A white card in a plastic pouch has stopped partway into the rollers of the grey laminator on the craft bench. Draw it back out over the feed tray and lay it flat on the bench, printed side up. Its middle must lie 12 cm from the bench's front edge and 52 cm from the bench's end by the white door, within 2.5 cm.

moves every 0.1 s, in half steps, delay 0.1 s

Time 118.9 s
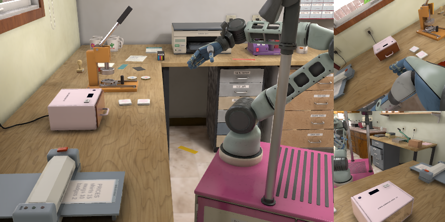C521 R532579586464547419418525551080t513490603i518589604m503590605r489590602l476588586e658559553

hold
R501500498e513504519
Re531508552
Re539512573
Re539514579
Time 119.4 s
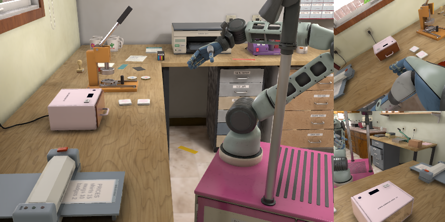C521 R532579586464547419418525551080t513490603i518589604m503590605r489590602l476588586e663560562

R500498500e534514579
Re531514578
Re526516578
Re522516576
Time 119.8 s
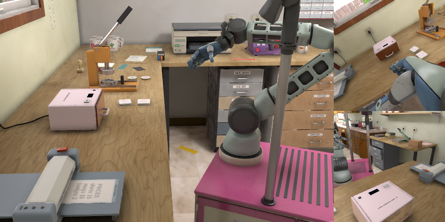C521 R532579586464547419418525551080t513490603i518589604m503590605r489590602l476588586e670563579

Re517516574
Re514516575
Re511516573
Re508516574
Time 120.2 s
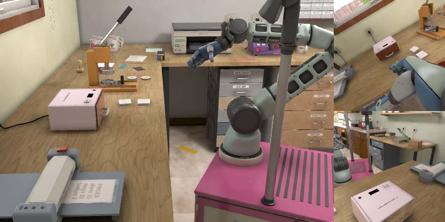C521 R532579587464547419418525551080t513490603i518589604m503590605r489590602l476588586e674567596

Re505516571
Re502516569
Re498514567
Re495516568
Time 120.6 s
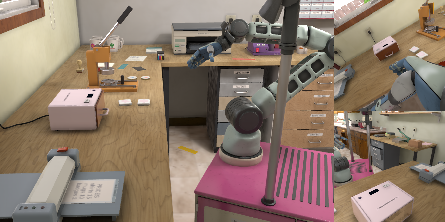C521 R532579587464547419418525551080t513490603i518589604m503590605r489590602l476588586e675570611

Re494516567
Re492514562
R499500497498500499500e489514563
Re487514562
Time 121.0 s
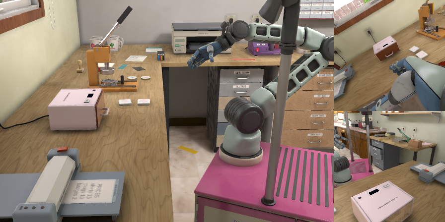C521 R532579587464546419418525551080t513490603i518589604m503590605r489590602l476588586e673574625

R501500498e485516561
Re483516561
Re479516561
Re477516560
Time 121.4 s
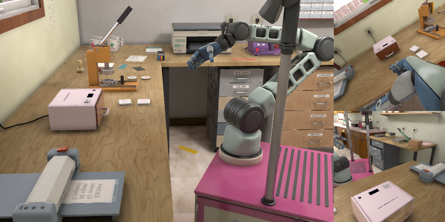C521 R532579587464546419418525551080t513490603i518589604m503590605r489590602l476588586e670577638

Re474516561
Re471516559
Re469516558
Re466516559
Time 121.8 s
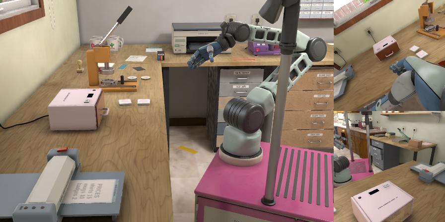C521 R532579587464546419418525551080t513490603i518589604m503590605r489590602l476588586e664581652

Re462516560
Re460516559
R499500497501500498500e457514555
R489504482501502494500e461484528
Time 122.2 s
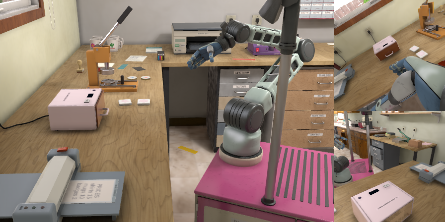C521 R532579587464546419418525551080t513490603i518589604m503590605r489590602l476588586e656584665

R476508461501506489500e473442483
R463514437500510485500e470404445
R452518421500512480500e458380424
R445520413499512478500e444372411
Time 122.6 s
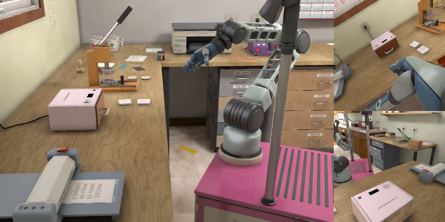C521 R524582575464550421425534556080t513490603i518589604m503590605r489590602l476588586e648566656

R443520413500512476500e433378406
R447520414500512476500e425392409
R445522413500514476500e417402407
R443520413499514478500e411414407
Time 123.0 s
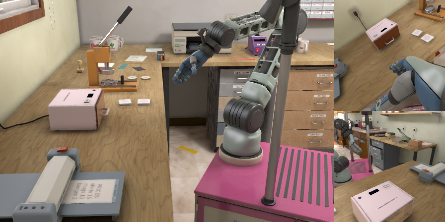C521 R512587557466557425438547563080t513490603i518589604m503590605r489590602l476588586e631541635

R445520413499512478500e407426409
R446522416499512478500e404436412
R445522413500512476500e399446412
R447522414499512478500e398456414
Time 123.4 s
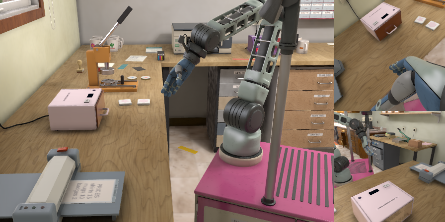C521 R500592539470562427454557568080t513490603i518589604m503590605r489590602l476588586e609527616

R446522416499512478500
R444524415499514478500
R446522416499512478500
R446524416499512478500
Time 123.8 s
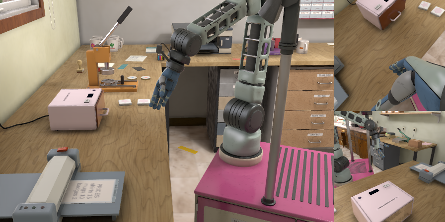C521 R487597521474566430471564571080t513490603i518589604m503590605r489590602l476588586e587521598

R446526416499512478500
R447526419499512478500
R447528419499512478500
R449530420498512479500e415520417
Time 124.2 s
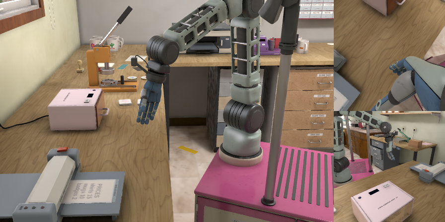C521 R475604503479570432490568573080t513490603i518589604m503590605r489590602l476588586e566522580

R449532420498512479500
R450532418500510480500
R446534421500510480500
R455530431499510484500
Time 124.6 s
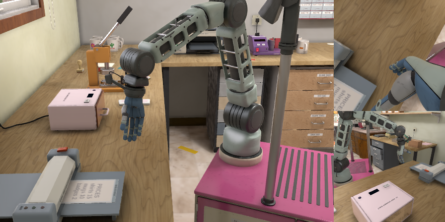C521 R463611485485573433507568573080t513490603i518589604m503590605r489590602l476588586e547529562

R467522448497508488500
R483510470499504493500
R494502489
hold
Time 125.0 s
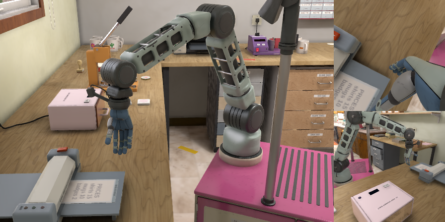C521 R458615478487573433514568572080t513490603i518589604m503590605r489590602l476588586e539534555

hold
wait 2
R504496502
R504494502
hold
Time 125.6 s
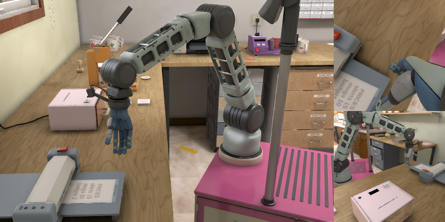C521 R458614478487573433514568572080t513490603i518589604m503590605r489590602l476588586e539534556

hold
R495506498507498499500
R485516493519498498500
R478526490528496497500
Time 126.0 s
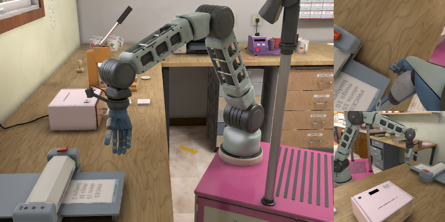C521 R457616477488577438514563576080t513490603i518589604m503590605r489590602l476588586e537536552

R473530488532494497500
R471534487533494495500
R471534487535494496500
R474536486535492496500
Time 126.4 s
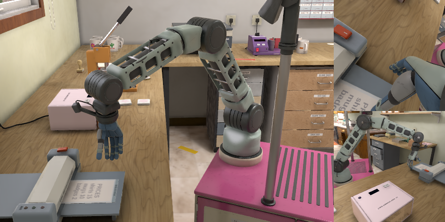C521 R450624476494591459512542590080t513490603i518589604m503590605r489590602l476588586e528547539

R477538487533494495500
R484540491530494496500
R494538493527494499500
R499530497516496499500
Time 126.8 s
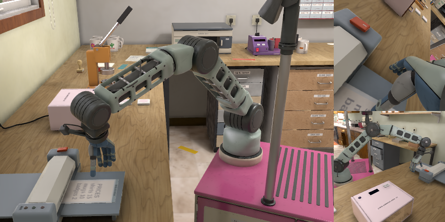C521 R446633474498598480508520598080t513490603i518589604m503590605r489590602l476588586e522560527

R502520501504500500500
R502512501
R504508502
hold
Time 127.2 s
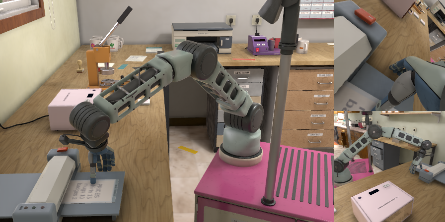C521 R446636474498598482508518598080t512487602i518589604m503590605r489590602l476588586e521561526

R503506499t501503501
hold
Rt501504501
R504504500
R509500500t501505502
R513496500t501505502
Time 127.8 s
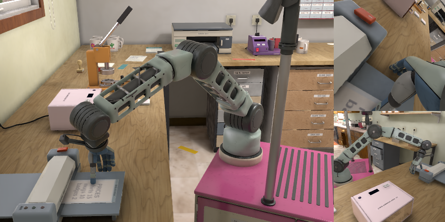C521 R446636474498598481508519598080t513487602i518589604m503590605r489590602l476588586e522561527

R520496500t500505502
R523498502
R528498502t499504501
R530500503t498504501
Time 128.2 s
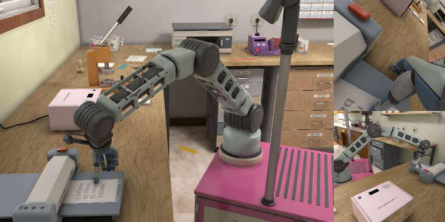C521 R450636474498598482508518598080t514489603i518589604m503590605r489590602l476588586e524558527

R532500502
R532500502
R532500502t497504501
R532500502
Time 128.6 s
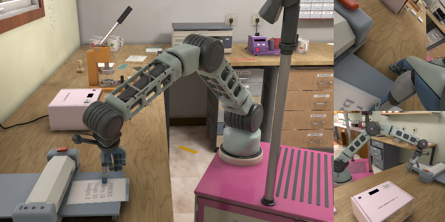C521 R456636474498598482508518598080t514490603i518589604m503590605r489590602l476588586e528555528

R530500503t497503501
R526500501
R522500501
R517498501t499503501r500498500l500499501
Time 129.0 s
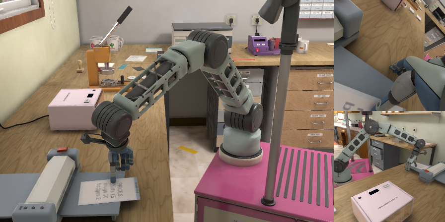C521 R461636474498598482508518598080t512490603i518589604m503590605r489590602l476588586e531552529

R510492502496500500500t500507502i500497501m500498500
R510484502488500501500t500513503i500493502m500496500r500494500l500496502
R517482506482500501500t501525503i500487503m500492501l500496502
R529484504478500501500t501527502i499485503m500491501r500494500l500496502
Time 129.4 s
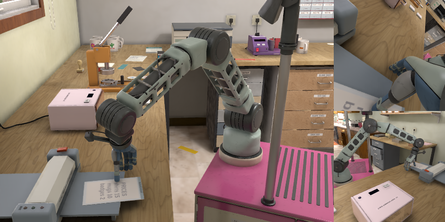C521 R463634474498597476508524597074t512499606i518584606m503587605r490585602l476585587e533548533

R533486504475500502500t500494498i500501499m500498500r500497500l500501499
R532488506473498501500t500491497i500497498m500493499r500492500l500496502
R530490507473498501500t500492497m500490499r500489500l501492503
R526492505472500503500t500503499i500493499m500489500r500488500l501486504
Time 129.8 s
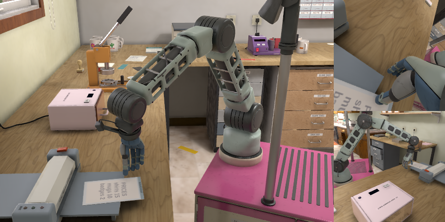C521 R470631475497591458507542591059t513505605i517576606m503578605r490578602l476582589e539540543

R520494505471500502500t500502500i500500499m500499500r500495500l500493502
R513498506469500501500t500512500i500494500m500497500r500496500l500495500
R506502505469500501500t500502500i500497500m500496500r500497500l500497500
R505504502468500503500t500506500i500491500m500491500r500495500l500491500
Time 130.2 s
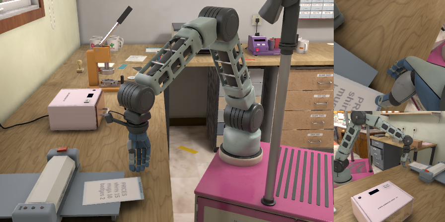C521 R473631475495579439506561579046t513512605i517570605m503571605r490569602l477571592e542534552

R503506503468500503500t500503500i500493500m500489500r500495500l500495500
R500508504466500502500i500495500m500495500r500495500l500495500
R498508505466498502500t500504500i500495500m500495500r500495500l500496500
R498510504469498501500t500504500i500496500r500496500l500497500
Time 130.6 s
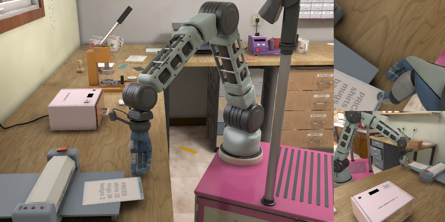C521 R474632475494562421505579561034t513515605i517563605m503561605r490563602l477564592e543532560

R499512502475500502500t500506499r500497500
R501510503481500502500t501517495i500491498m500495498
R501506503t500501500i500499500m500499500
R502500501m500501500
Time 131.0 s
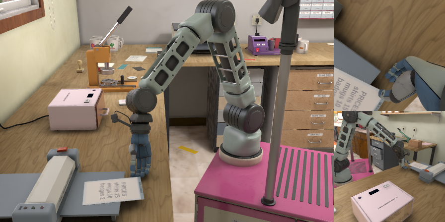C521 R473634475493547412503588547017t513527603i517555604m503557604r490559602l477561592e540531564

R503498499498500499500
hold
hold
R502498501
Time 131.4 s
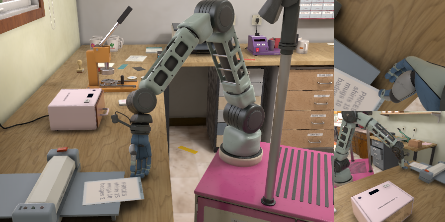C521 R473635475494547412504588546026t513520605i517558605m503559605r490559602l477561592e540531564

hold
R502498496
R505498489
R506498483500502500500
R506498477
R508498473500502500500
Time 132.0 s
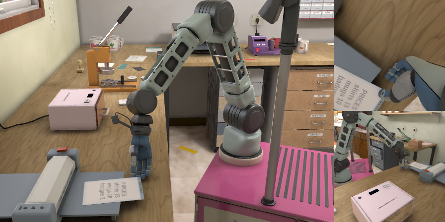C521 R474635472493547412504588546026t513520605i517558605m503559605r490559602l477561592e540532562

R508498473502502501500
R506498477t500506500i500495500m500495500r500495500l500495500
R506498481500502500500
R503498488i500495500m500495500r500495500l500495500
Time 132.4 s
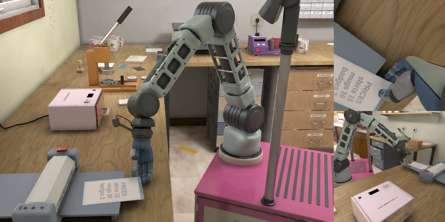C521 R475635467492547412504588547021t513523605i517556605m503557605r490557602l477559592e540533559

Rt500505500i500495500m500495500r500495500l500495500
Rt500505500i500495500m500495500r500495500l500495500
R502500501t500505500i500495500m500495500r500495500l500495500
Rt500505500i500494500m500495500r500495500l500495500
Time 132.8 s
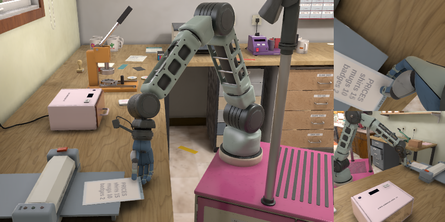C521 R475635466491547412505588547008t513529605i517550605m503550605r490551602l477552592e540533559

Rt500505500i500494500m500495500r500495500l500495500
Rt499505500i500494500m500495500r500494500l500495500
Rt500503500i500497500r500494500l500494500
R502496501t500507497i500496498m500499499r500495500l501494500
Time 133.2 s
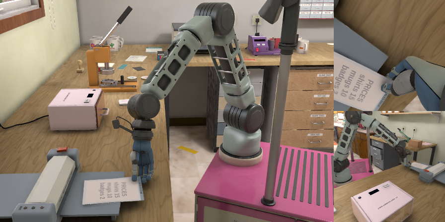C521 R475635466491547412505588547000t513532605i517544606m503545606r490544603l476546592e540533559

R504490502t502513494i500494497m500499498
R504478502t502517493i499493497m500497498
R504468500t502515494i499493497m500496498
R504458502t501513495i499492497r500499500
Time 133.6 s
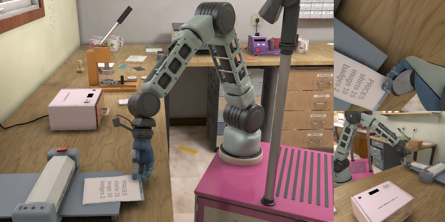C521 R475632466491547412505588547000t513536604i517544606m503546605r490540603l477541592e542532560

R506452507i500490496m501495498
R506450516
R506454525
R506462531
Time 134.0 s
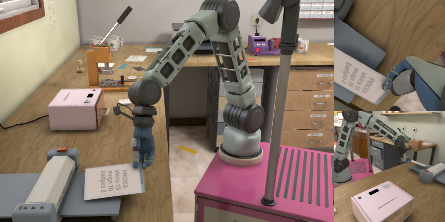C521 R476622468491547412505588547000t513535604i519544606m504545605r490540603l477541592e547529564

R506470529
R504480520
hold
R501496503
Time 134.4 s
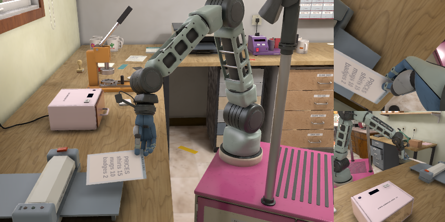C521 R477617473491547412505588547000t513535604i519544605m504545605r490540603l477541592e550527567

hold
R502498501
R502498510
R504498526500502500500
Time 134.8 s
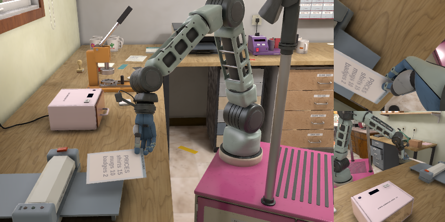C521 R477617473491547412505588547000t513535604i519544605m504545605r490540603l477541592e550527568

R506496549
R507496571500502500500t502513495i498491496
R509496587502504501500
R512496600502506501500
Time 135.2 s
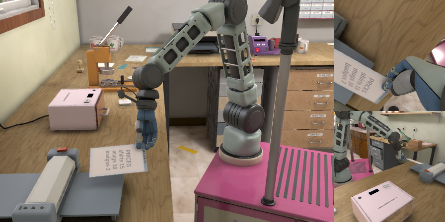C521 R478617486490547412506588547000t513535604i518544605m504545605r490540603l477541592e556524575

R511496606
R509496610502504501500
R510498608503506499500
R513498607
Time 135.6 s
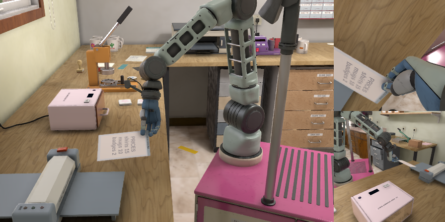C521 R480616509486548413507588548000t513535604i518544605m504545605r490539603l477541592e568521585

R511500606503504499500
R509502605502506501500
R510504608502506501500
R510506608502504501500
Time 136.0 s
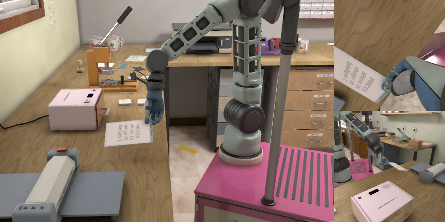C521 R482617532483549414509587548000t513535604i518544605m504544605r490539603l477541592e578520591

R510512603503504499500
R509522601503504499500
R508534585502504501500
R508548561
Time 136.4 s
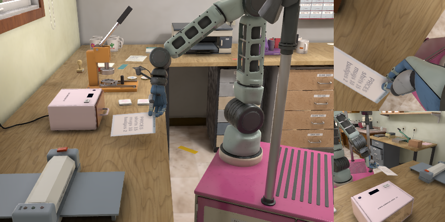C521 R485621555481550415511587548000t513535604i518544605m504544605r490539603l477541592e582520594

R504554535501502498500
R500552513
R501544503
R501532498
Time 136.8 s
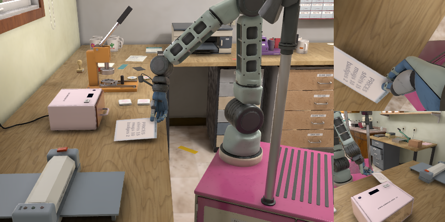C521 R485632561480550416512587548000t513535604i518544605m504545605r490539603l477541592e575521593

R501520498
R501508498
hold
hold
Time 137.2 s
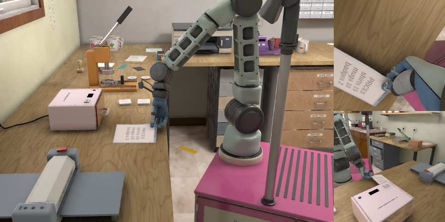C521 R485636561480550416512587548000t513535604i518544605m504545605r490539603l477541592e572521592

hold
hold
R501500498
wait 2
R501498498
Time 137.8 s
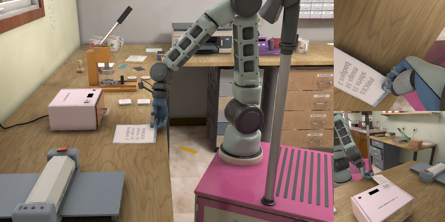C521 R485636561480550416512587548000t513535604i518544605m504545605r490539603l477541592e572521592

hold
R501498498502500501500t502510496i499494497m500497498
R500498496509500500500t501503499i500498499m500499499
R501500494519500498500t500499500i500501500m500501500r500501500l500501500
R501500492527500495500t500498500i500502500m500502500r500503500l500503500
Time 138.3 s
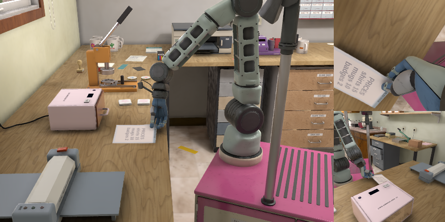C521 R485636560481556419513583554000t514534604i518545605m504546605r490540603l477541592e573521592

R501500489530500492500t500499500i500501500m500501500r500501500l500501500
R499500488533500491500t500499500i500501500m500501500r500502500l500502500
R499500488535500492500t500496500i500504500m500504500r500504500l500504500
R500498487536500492500t500485500i500514500m500512500r500518500l500516500
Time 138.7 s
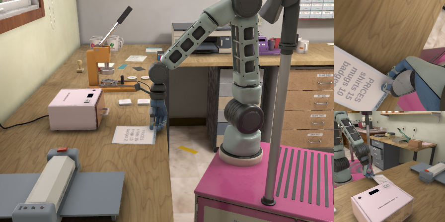C521 R485637559485575435518566573003t513532604i518547605m504548605r490542602l477544592e570521589

R499498488536502492500t499493500i500506500m500504500r500509500l500506500
R500498491536502492500t499490500i500509500m500509500r500509499l500511500
R499498493536500492500t500498500i500502500m500503500r500505500
R502500496535500492500t500490500i500510500m500512500r500509500l500513500
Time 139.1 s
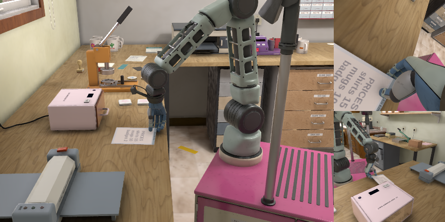C521 R484638558490590458521543588024t513521604i518558606m504558605r489555602l477557592e564522585

R501502498532500493500t500498500i500502500m499502500r500505500l500505500
R502502501525500494500t500491500i500509500m499509500r500510500l500510500
R504500506520500496500t500497500i500502500m500502500r500504500l500503500
R505498513t500490500i500509500m500509500r500510500l501508500
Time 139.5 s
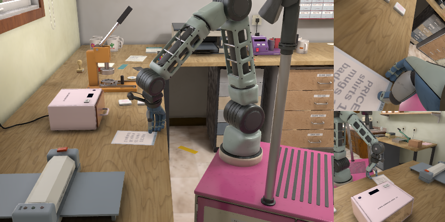C521 R485638559495597477523524594039t513514605i518565606m503566605r489565602l477568592e558523581

R505494518t500498500i500503500m500501500r500503500l500502499
R507482527492500503500t500491500i500510500m500509500r500510500l500508499
R510468535485500504500t500488500i500512500m500512500r500512500l500510497
R510450540475500506500
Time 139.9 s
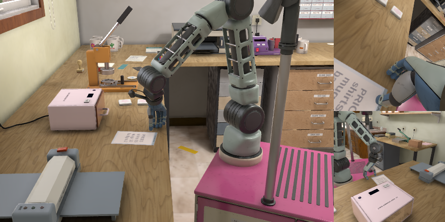C521 R486635565493596473523528593058t513504605i518576606m503575605r489576603l477577591e564522585

R510434540468500507500l500505498
R511424538464500508500
R509422533464500508500
R508428526468500507500e568502535
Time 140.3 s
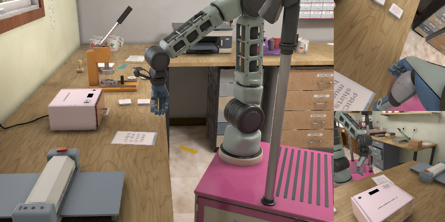C521 R488619572488585449520552583070t512498605i518581606m503581605r489581602l477582589e583520594

R505444518474500508500
R501470507485500504500
hold
R501498498
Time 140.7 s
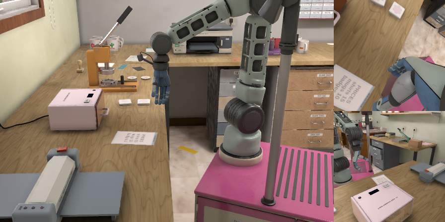C521 R488612574485578439518563575071t512498605i518581606m503581605r489581602l477582589e589521597

hold
hold
R503500499
hold
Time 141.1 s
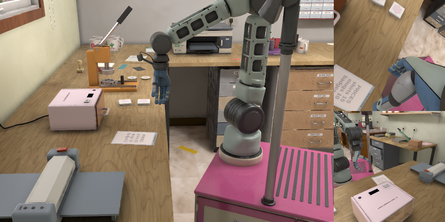C521 R488612574485578439518563576071t512498605i518581606m503581605r489581602l477582589e589521597

hold
hold
hold
hold
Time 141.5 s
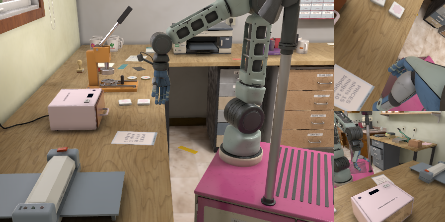C521 R488612574485578439518563576071t512498605i518581606m503581605r489581602l477582589e589521597

done
